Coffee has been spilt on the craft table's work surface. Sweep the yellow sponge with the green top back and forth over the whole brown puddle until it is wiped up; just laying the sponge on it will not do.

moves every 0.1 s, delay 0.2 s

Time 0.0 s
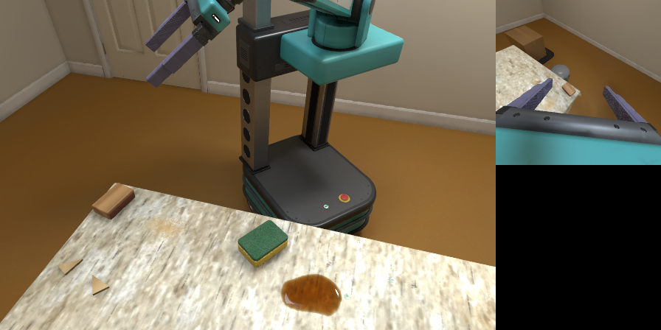C542 R450574408424564487479495598128e514539437

hold
R504503496500499500500
R510508491500497500500
R518515484499494500500
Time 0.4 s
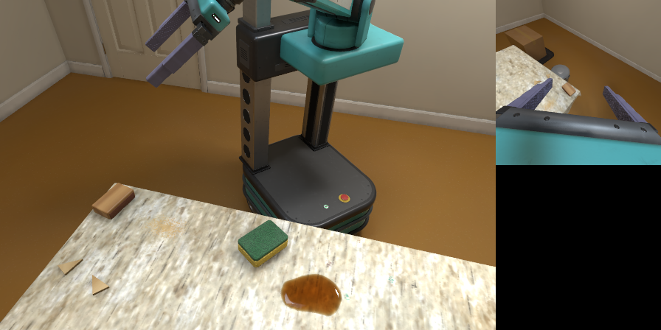C542 R450575408424564487479495598128e515539437

R525522477499492500494
R530527472499491500500
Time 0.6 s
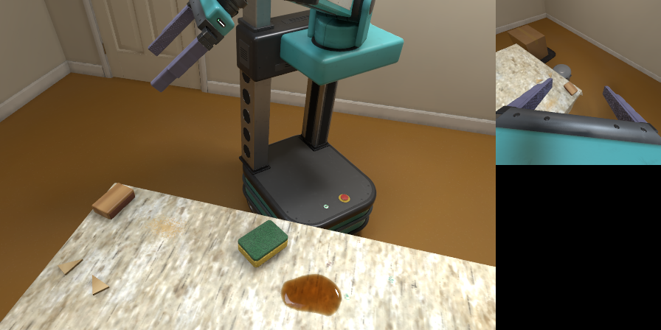C542 R454578405425564484475495597128e518542437

R533530470499491499494
R533531471499491499500
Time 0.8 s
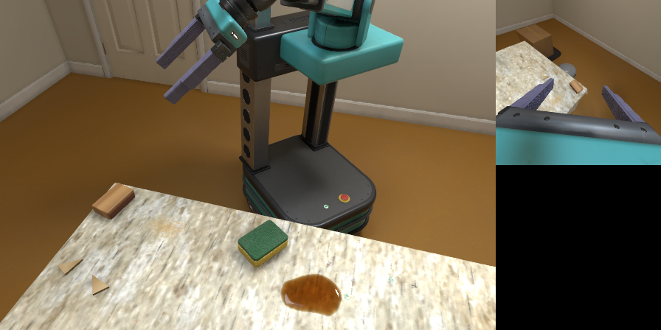C542 R460583399426564478469496595122e522547435

R532531471499491499495
R532532471499491499500
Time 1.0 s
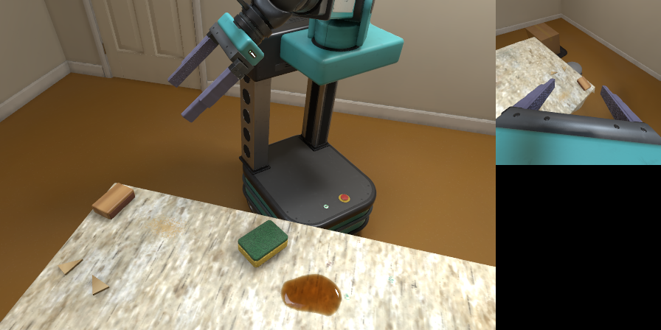C542 R467590393428564473463496593116e527552433

R532533472499491499496
R531533473499492499500
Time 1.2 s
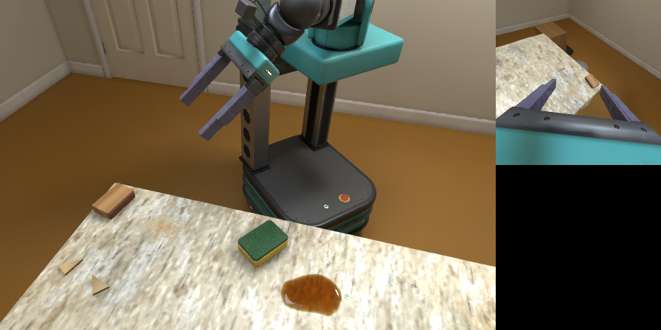C542 R474597386430564468457497590111e531558431

R530534474499493499497
R529536474499493500500
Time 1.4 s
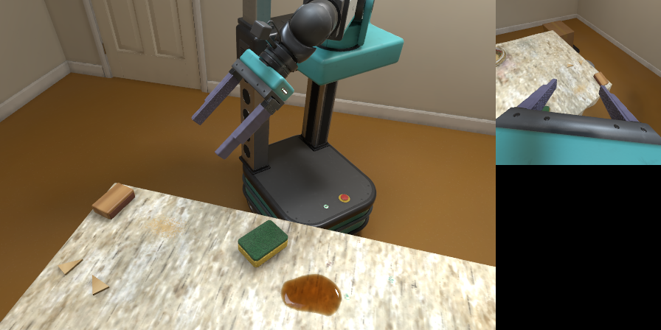C542 R480604380432564464451498587107e536564429

R529537475499493500500
R528537476499494499500
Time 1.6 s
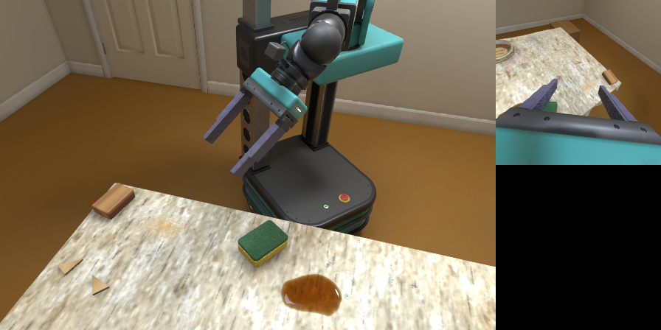C542 R487612375434563460447498585104e540570427

R527538476499494499500
R525539478499495499500
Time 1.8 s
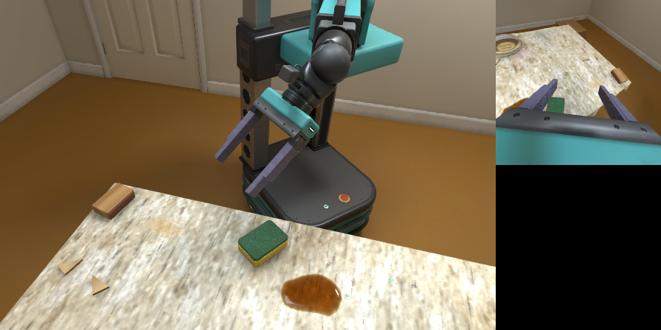C542 R493620370436563457444499583104e544577424

R523540480500496499500
R519534484500497499500
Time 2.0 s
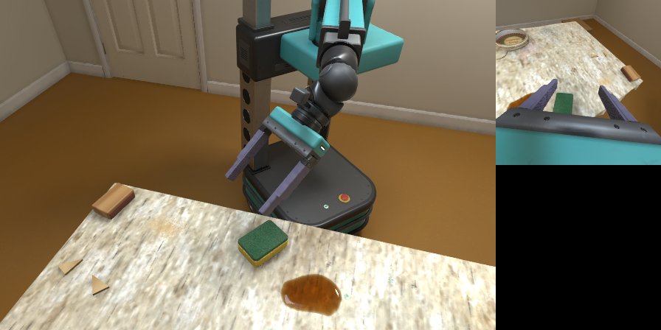C542 R498628365437563454441500580104e547584421

R513526489
R507515494
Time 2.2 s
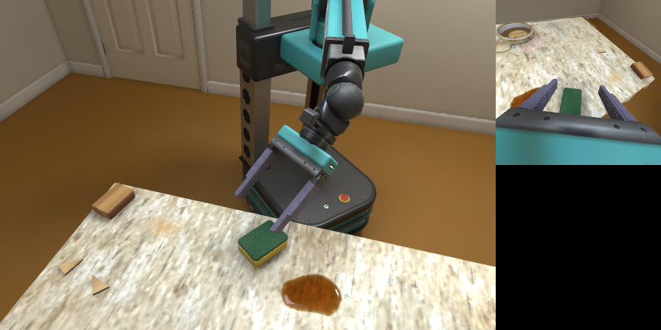C542 R502636361439563453439500579104e550590419

hold
hold
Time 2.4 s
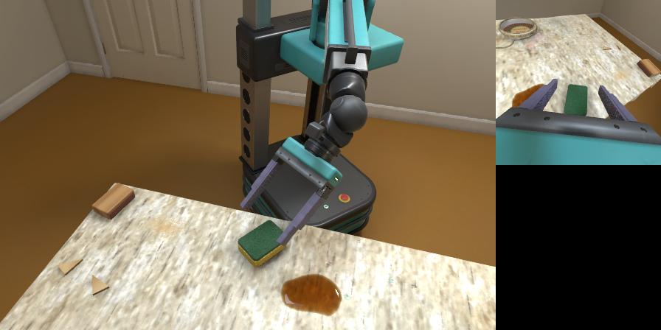C542 R504640360439563453439500579104e551593417

hold
R500501500
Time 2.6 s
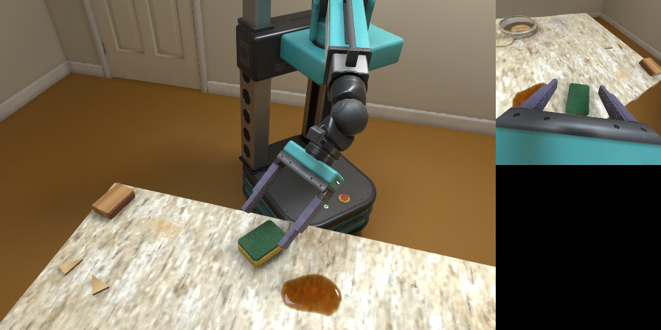C542 R504640359439563452439500579104e551593417

R500509501
R500519502500500500490
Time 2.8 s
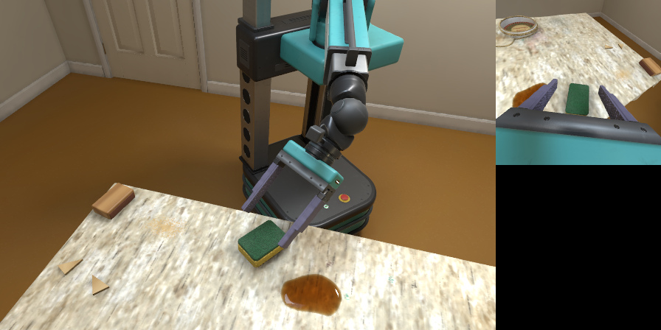C542 R504640360439563452439500579104e551593417

R500528502
R501531502500499500478
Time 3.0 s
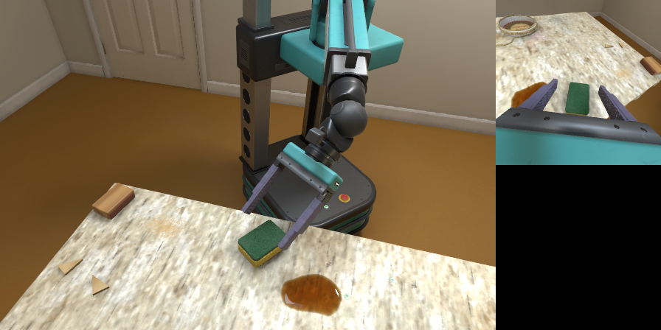C542 R504644360439564453439500579104e551596418

R501528502
R500521501
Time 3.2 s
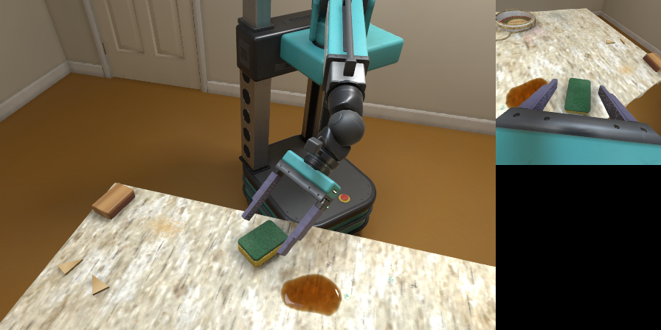C542 R504650360439563452438500579092e551602418

R500512500
hold
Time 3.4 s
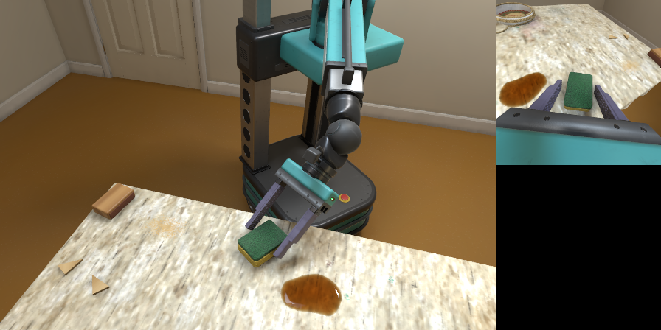C542 R504655361439563452438500578082e551606419

hold
R500499500500500500462
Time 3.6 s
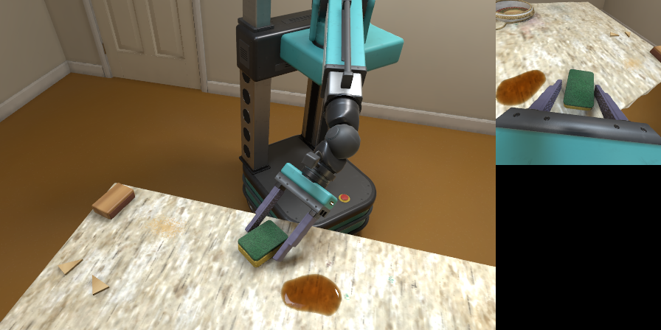C542 R504656361439563452438500578082e551607418

hold
hold
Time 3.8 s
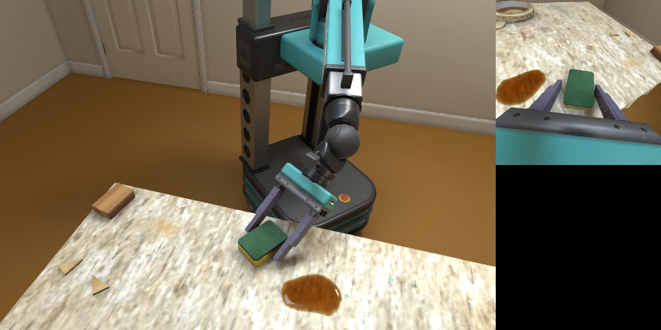C542 R504656361439563452438500578082e551607418

hold
hold
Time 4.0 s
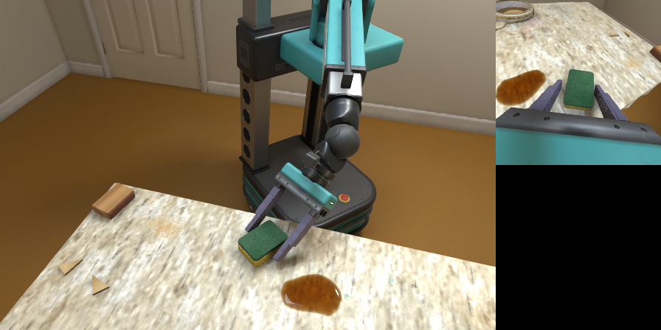C542 R504656361439563452438500578082e551607418

hold
hold
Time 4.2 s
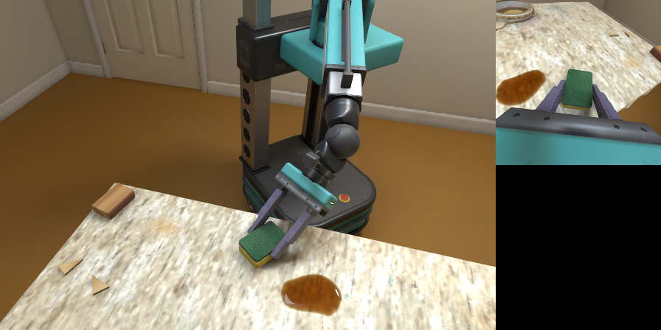C542 R504656361439563452438500578047e551607418

hold
hold
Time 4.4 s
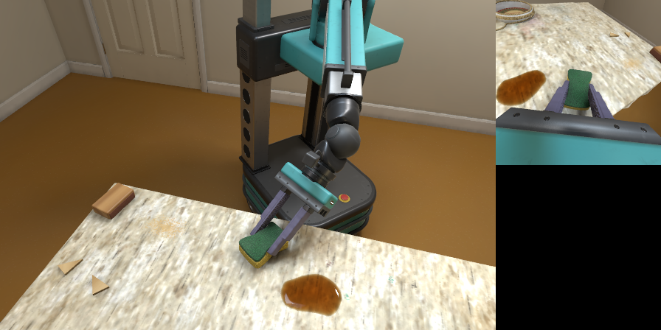C542 R504656361439563452438500578046e551607419

hold
R501491499
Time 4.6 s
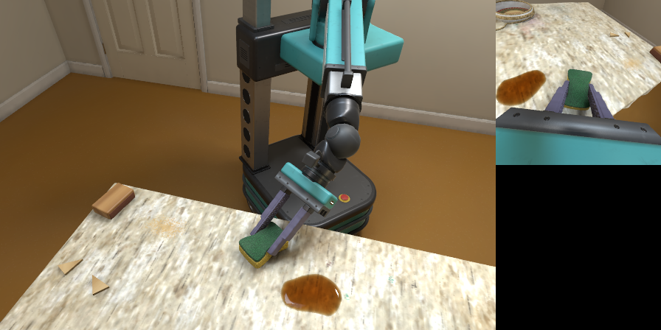C542 R504656361439563452438500578046e551607419

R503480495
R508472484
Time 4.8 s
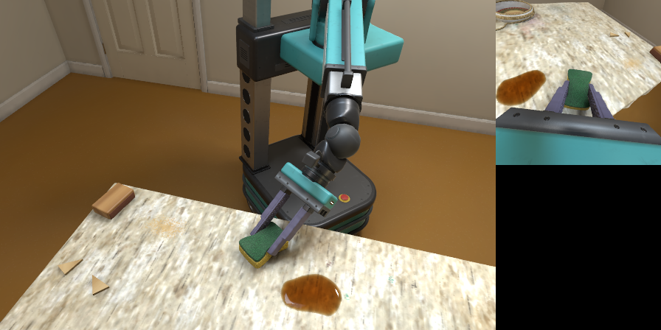C542 R504655361439563452438500578046e551606418

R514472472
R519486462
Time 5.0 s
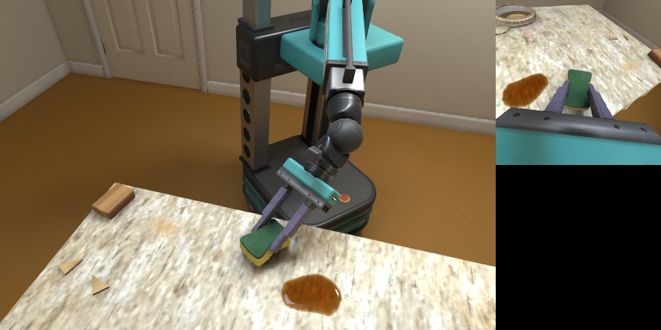C542 R506649358440563452438500578053e552601416

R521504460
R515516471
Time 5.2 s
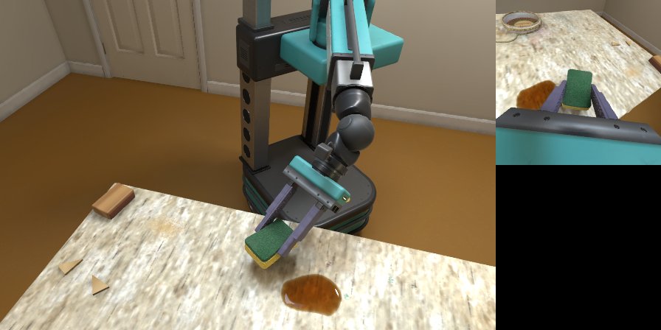C542 R511645348439564452438500578062e555598408

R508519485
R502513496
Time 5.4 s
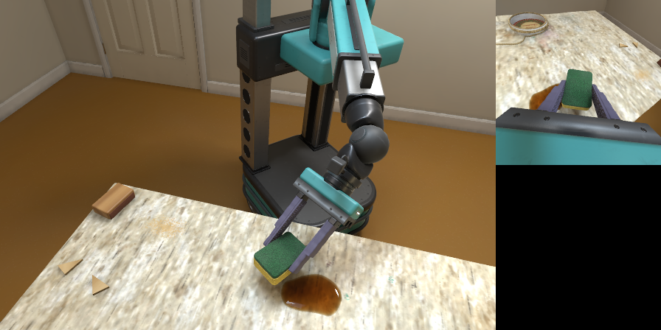C542 R513648343439563452438500579063e558601401

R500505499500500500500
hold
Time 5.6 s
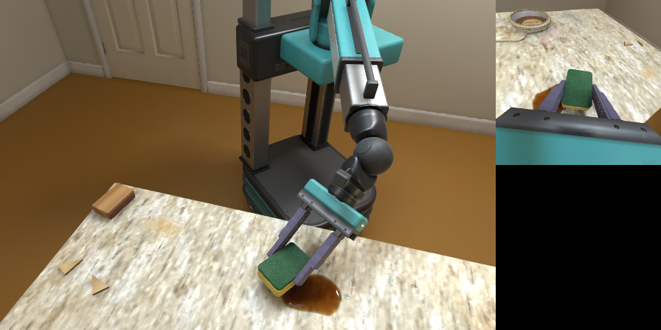C542 R514652342439563452438500578064e559604400

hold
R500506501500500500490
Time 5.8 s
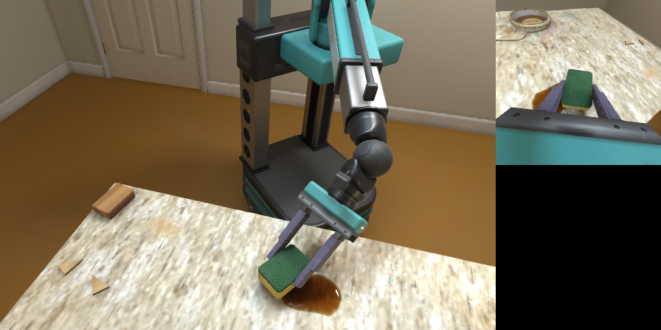C542 R514652342439563452438500579049e558604400

R500511500500500500493
R500511500
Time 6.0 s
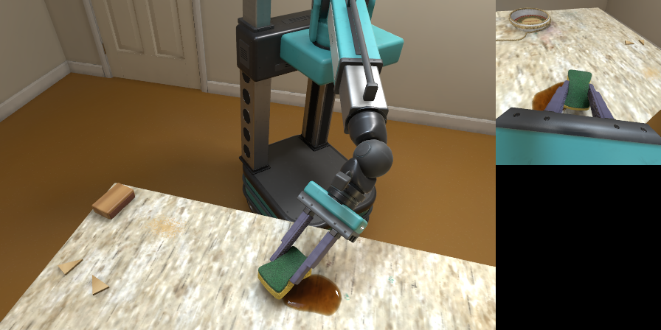C542 R514653342439563452438500579046e558604400

R500508500
hold
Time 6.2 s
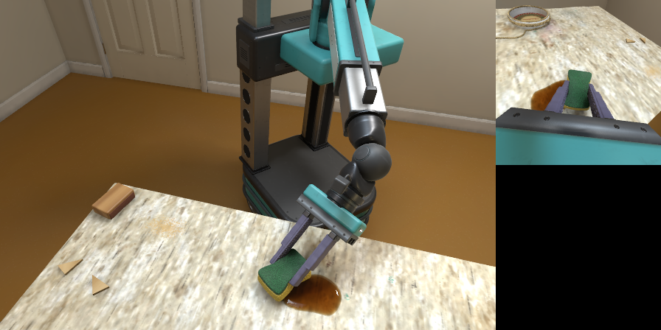C542 R514655342439563452438500579050e558607400

hold
hold
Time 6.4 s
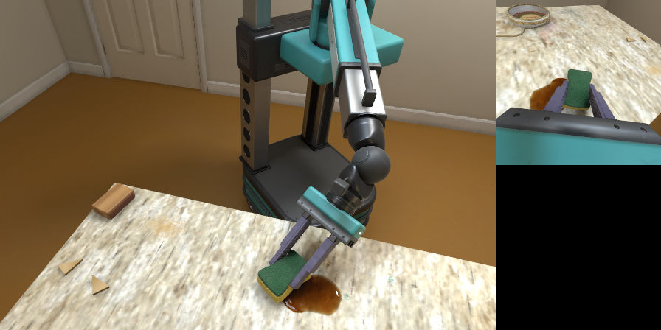C542 R514656342439563452438500579043e559607400

hold
hold
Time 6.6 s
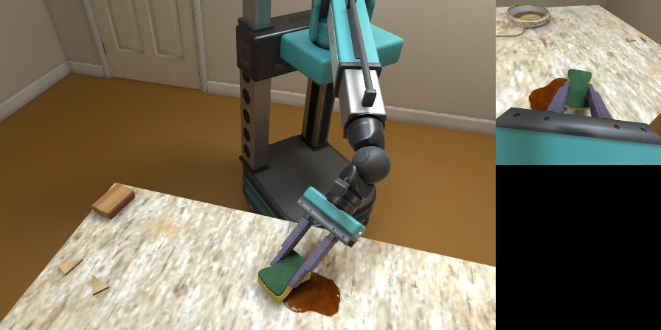C542 R514656342439563452438500579042e559607400

R505502493
R512503485
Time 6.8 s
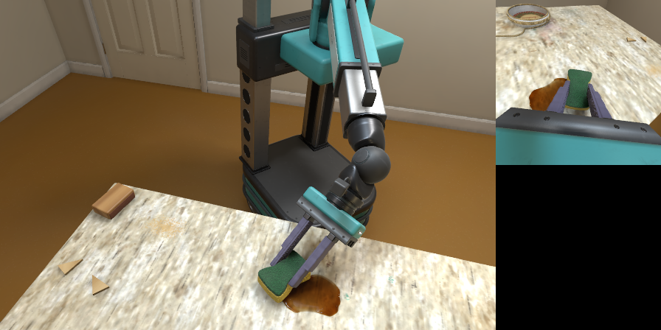C542 R514656342439563452438500579042e559607400

R521502474
R528502465
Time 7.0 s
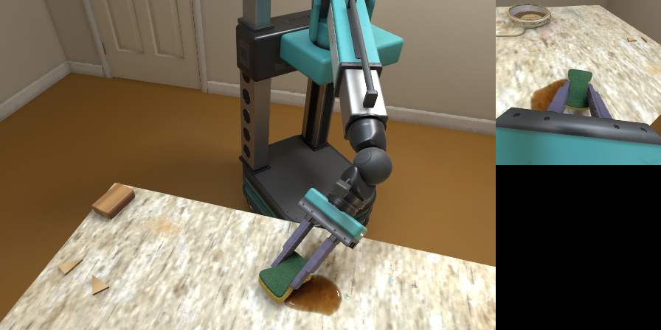C542 R516656339439563452438500579042e560608397

R531501460
R531501462
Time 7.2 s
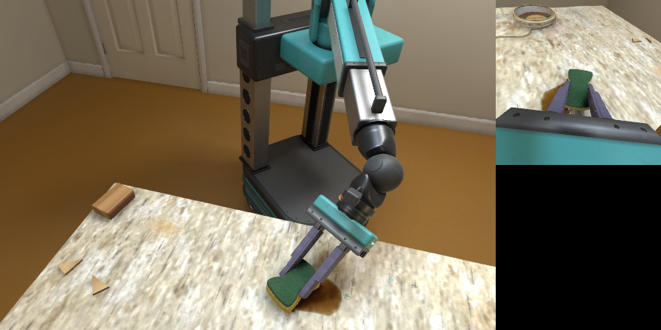C542 R521656333439563452438499579042e565608390

R528501471
R522502484
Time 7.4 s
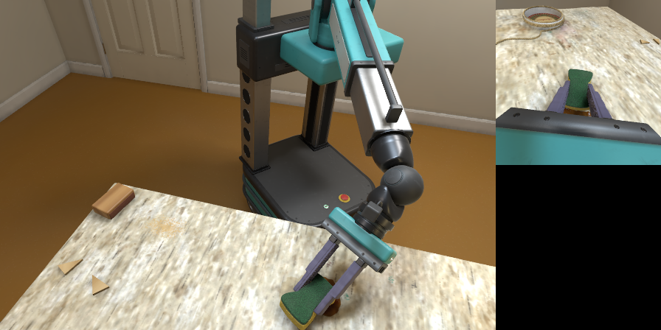C542 R527656325439563453438499579042e570608382

R511502500
R500502514
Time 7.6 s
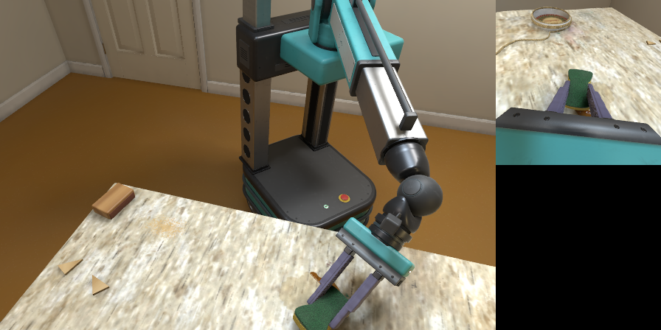C542 R532656321439563453438499579042e574608379

R488502526
R477502533
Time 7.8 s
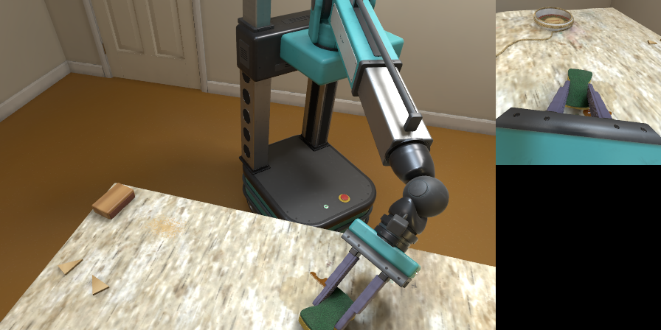C542 R532656323439563452438500579042e574608381

R472501537
R472501536
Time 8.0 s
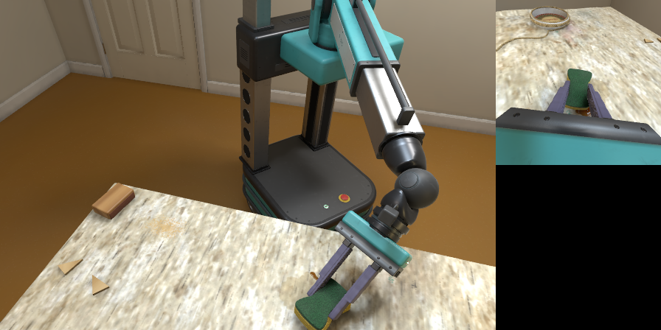C542 R528656330439563452438500578042e570608388

R480501531
R490502523
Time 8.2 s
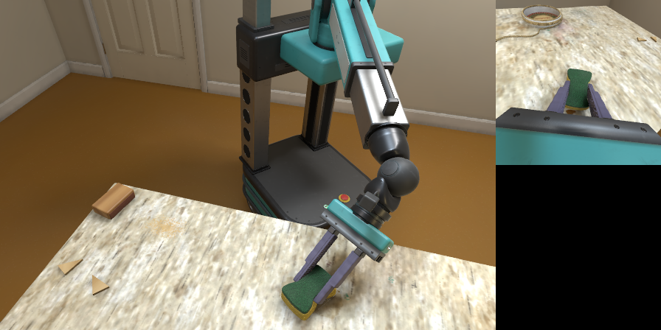C542 R522656337439563452438500578042e565608396

R503502509
R513501496
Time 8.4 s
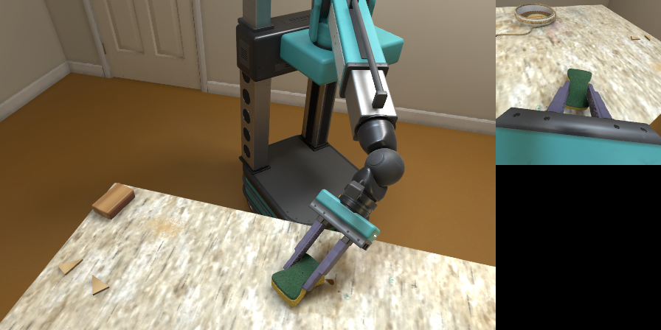C542 R520656342440563452438500578042e563608401

R522501481
R528501469
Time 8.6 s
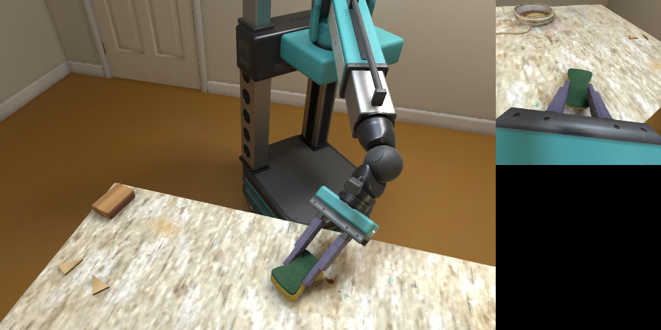C542 R522656342439563452438500579042e565608400

R529502464
R529501464
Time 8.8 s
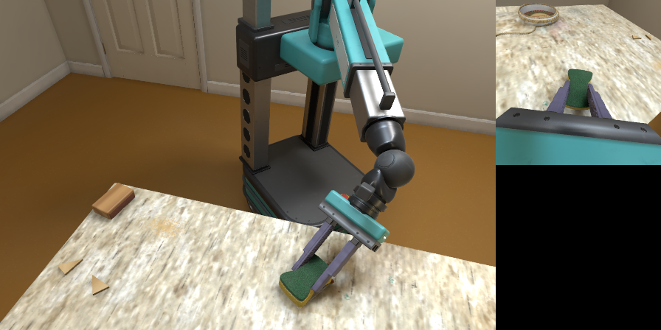C542 R527656336439563452438500579042e570608394

R526501473
R521502485
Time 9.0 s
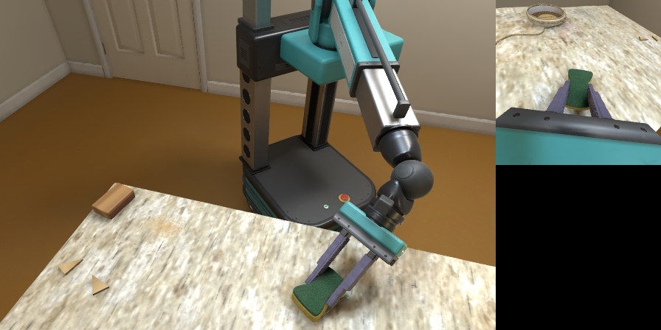C542 R533656329439563453438499579042e575608386

R511502501
R501501514
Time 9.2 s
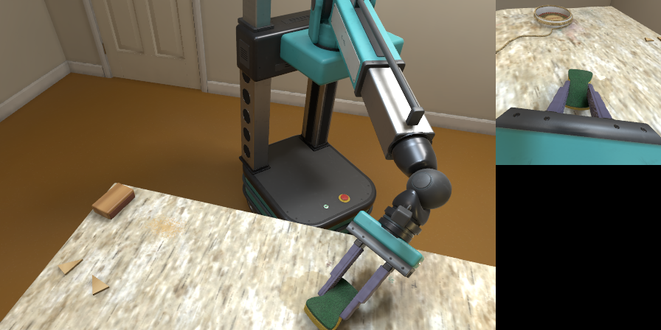C542 R537656325439563453438499579042e579608383

R488501526
R477502533
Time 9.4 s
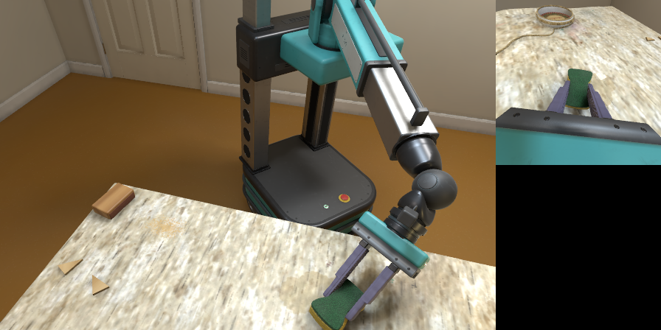C542 R538656327439563452438500579042e579608386

R471502537
R471501536
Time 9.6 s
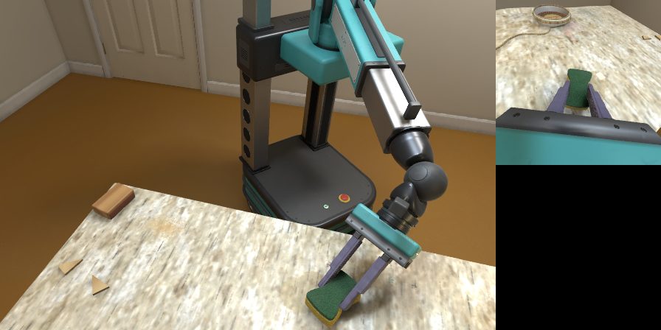C542 R533656334439563452438500578042e575608392

R477501529
R484500520
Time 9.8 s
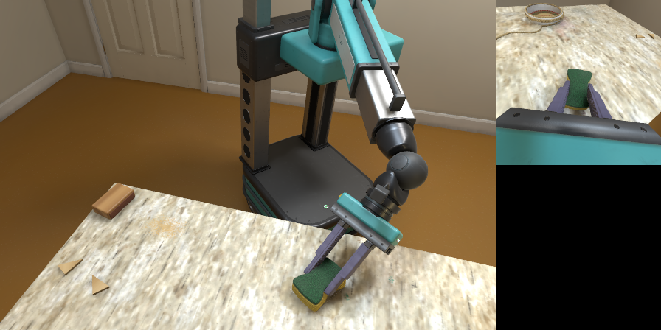C542 R526656343439563452438500578042e570607400

R492495510
R495488505
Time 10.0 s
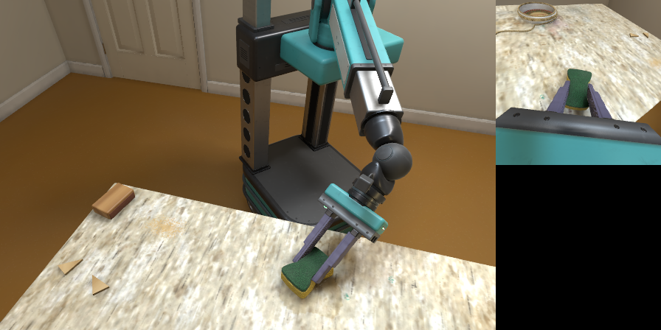C542 R524656346440563452438500578042e567607404

R493480505
R490475507
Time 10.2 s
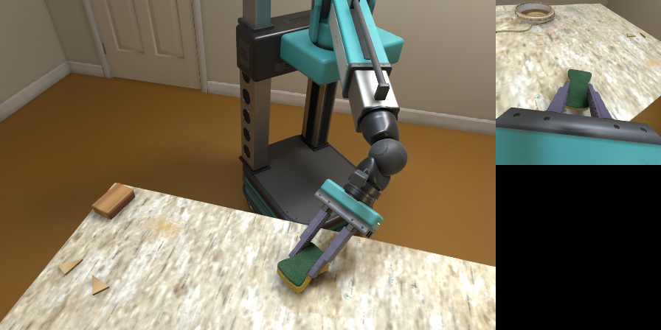C542 R523654347439563452438500578042e566605405

R488480508
R489488507
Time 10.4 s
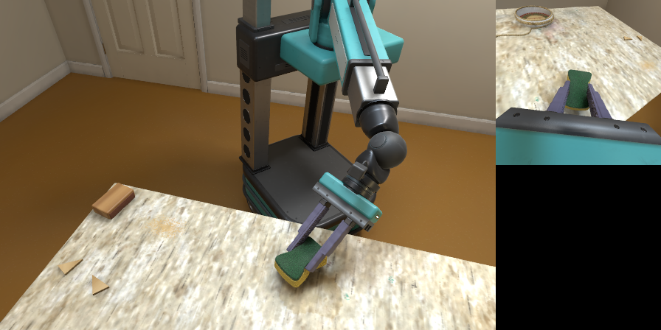C542 R521649349439564452438500579042e565601407

R493495505
hold
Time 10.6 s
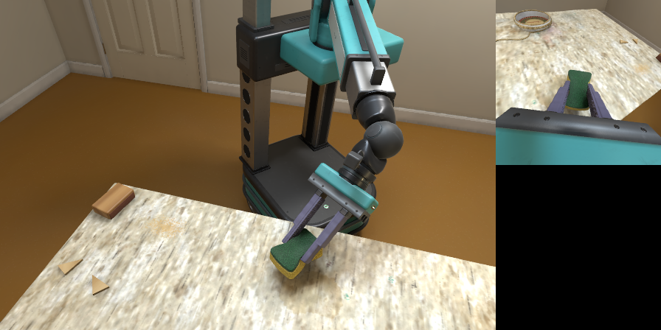C542 R519646350439564452438500578042e563598408

hold
hold
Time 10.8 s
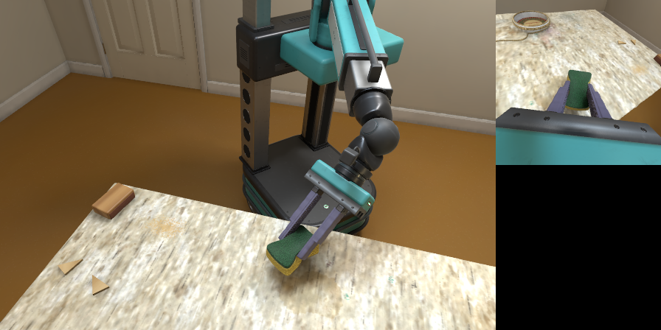C542 R518645351439564452438500579042e562598409

R495498503
R488497508
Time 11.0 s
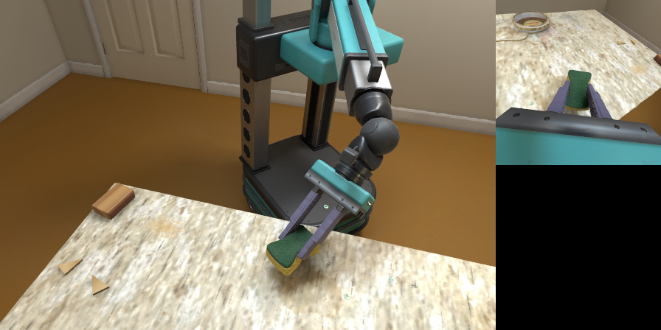C542 R518645351439563452438500579042e562598409

R480500514
R474506518
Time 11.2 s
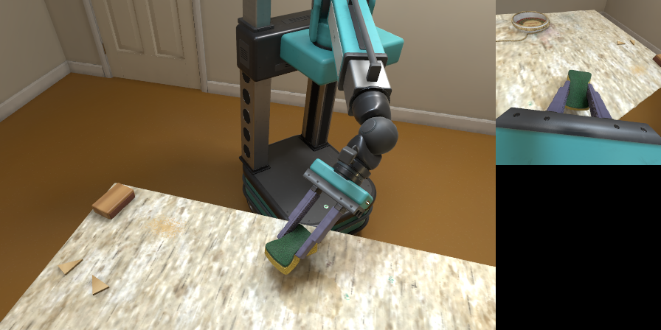C542 R516645352439563452438500579042e560597410

R475516517
R481523513
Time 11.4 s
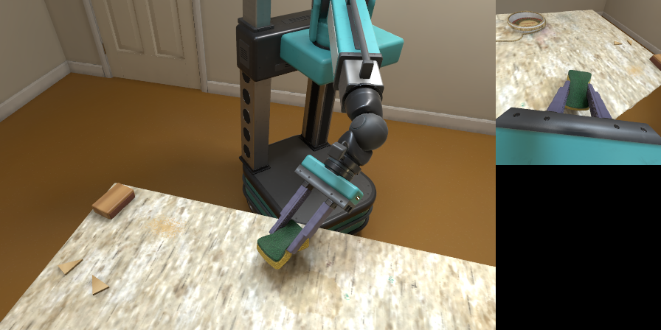C542 R509647357439563452438500579042e556598414

R490523507
R496517503500500500540
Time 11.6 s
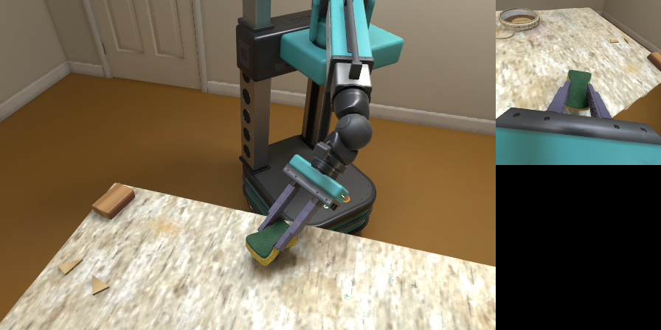C542 R506651359439563452438500578042e552602417

R499510501500500500540
R500505500500500500540
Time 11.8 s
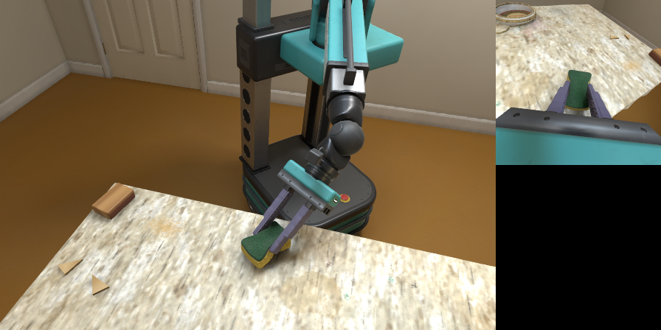C542 R505655360439563452438500578042e551606418

R500503500500500500540
R500502500500500500540
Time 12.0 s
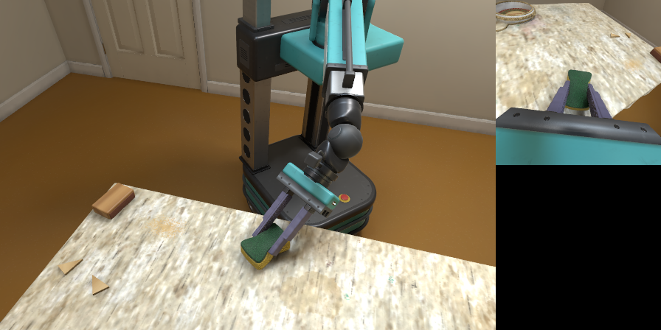C542 R505655360439563452438500578042e551606418

R500501500500500500540
hold
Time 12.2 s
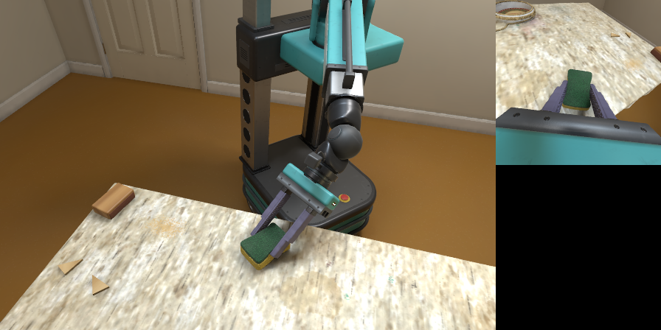C542 R505656360439563452438500578074e551607418

hold
hold
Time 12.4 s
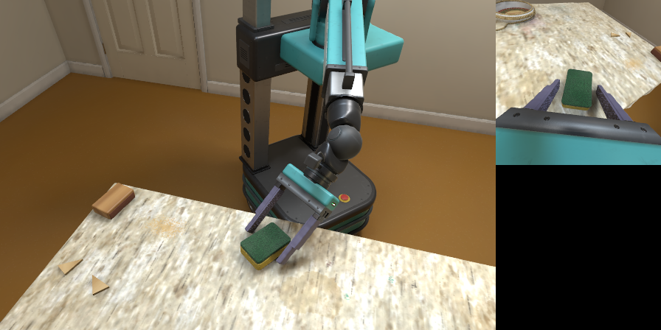C542 R505656360439563452438500578094e551607418

R503492502
R506482504500500500517
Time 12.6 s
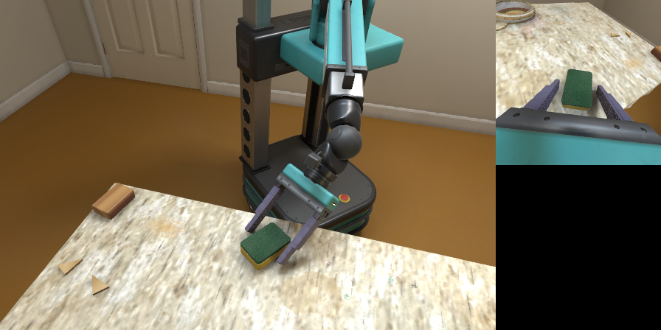C542 R505656360439563452438500578094e551607418

R511471508
R515464512500500500517
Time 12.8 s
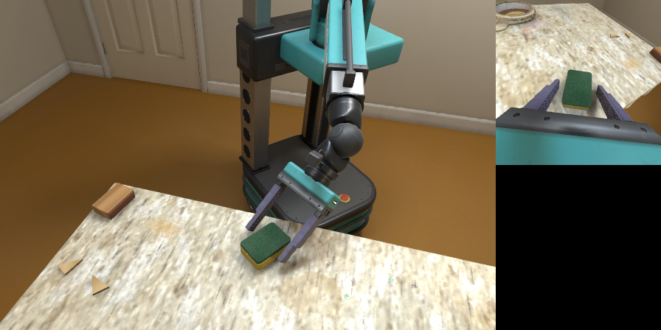C542 R506652361439563452438500578111e552604419

R519462515
R520464516
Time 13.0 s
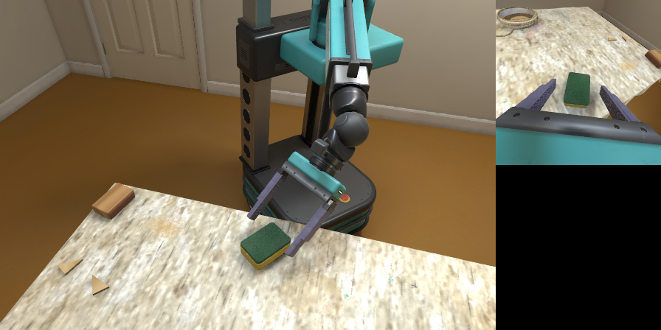C542 R509645363439563452438500578128e555598421

R516473513
R511482509
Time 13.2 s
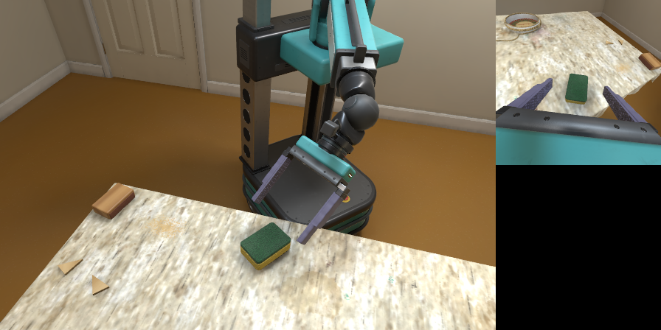C542 R514637366439563452438500578128e559591425

R506491504
hold
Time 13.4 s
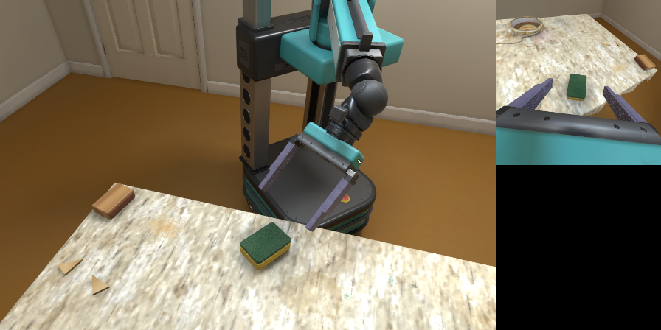C542 R516633369439563452438500578128e561588427

R500500500
hold
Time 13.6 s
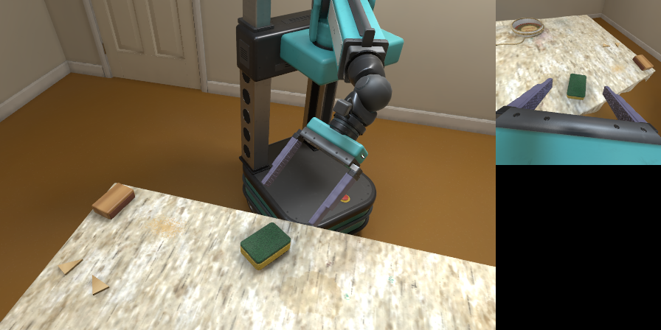C542 R517632369439563452438500578128e561587428

hold
hold
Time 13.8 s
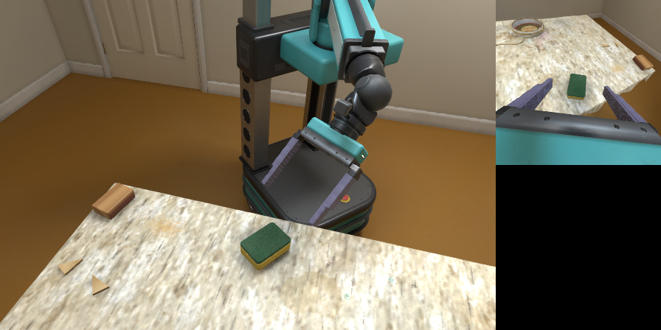C542 R517632369439563452438500578128e561587428

hold
hold
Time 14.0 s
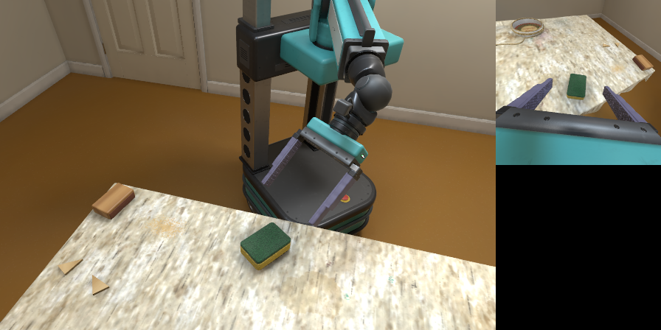C542 R517632369439563452438500578128e561587428

hold
hold
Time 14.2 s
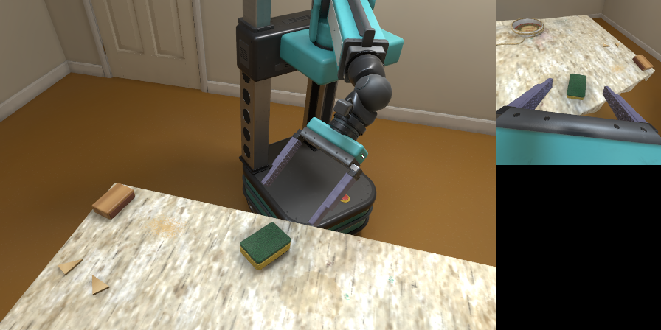C542 R517632369439563452438500578128e561587428

hold
hold
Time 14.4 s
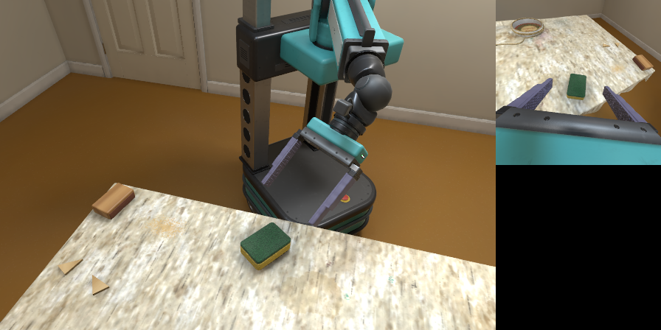C542 R517632369439563452438500578128e561587428

hold
hold
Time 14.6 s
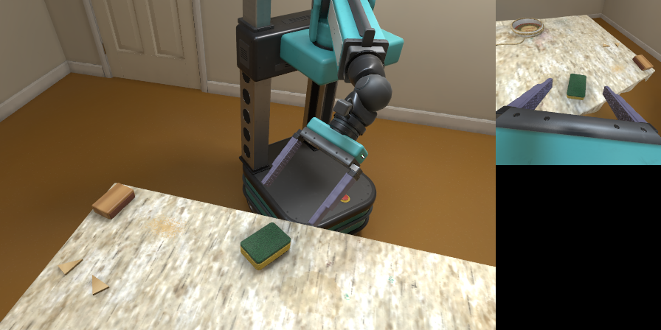C542 R517632369439563452438500578128e561587428

hold
hold
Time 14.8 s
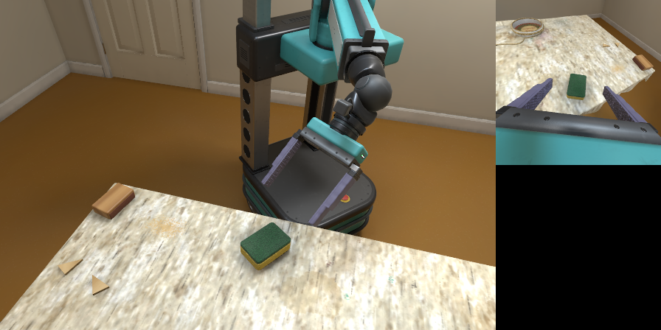C542 R517632369439563452438500578128e561587428

hold
hold
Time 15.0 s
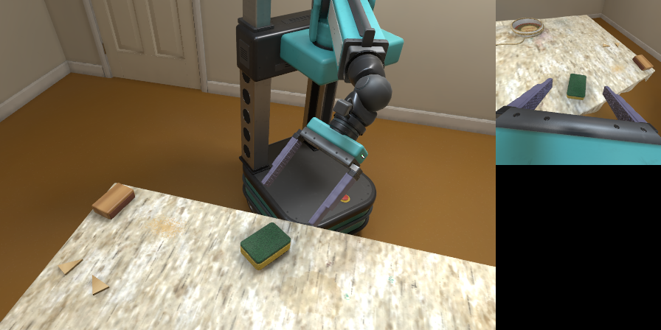C542 R517632369439563452438500578128e561587428

done
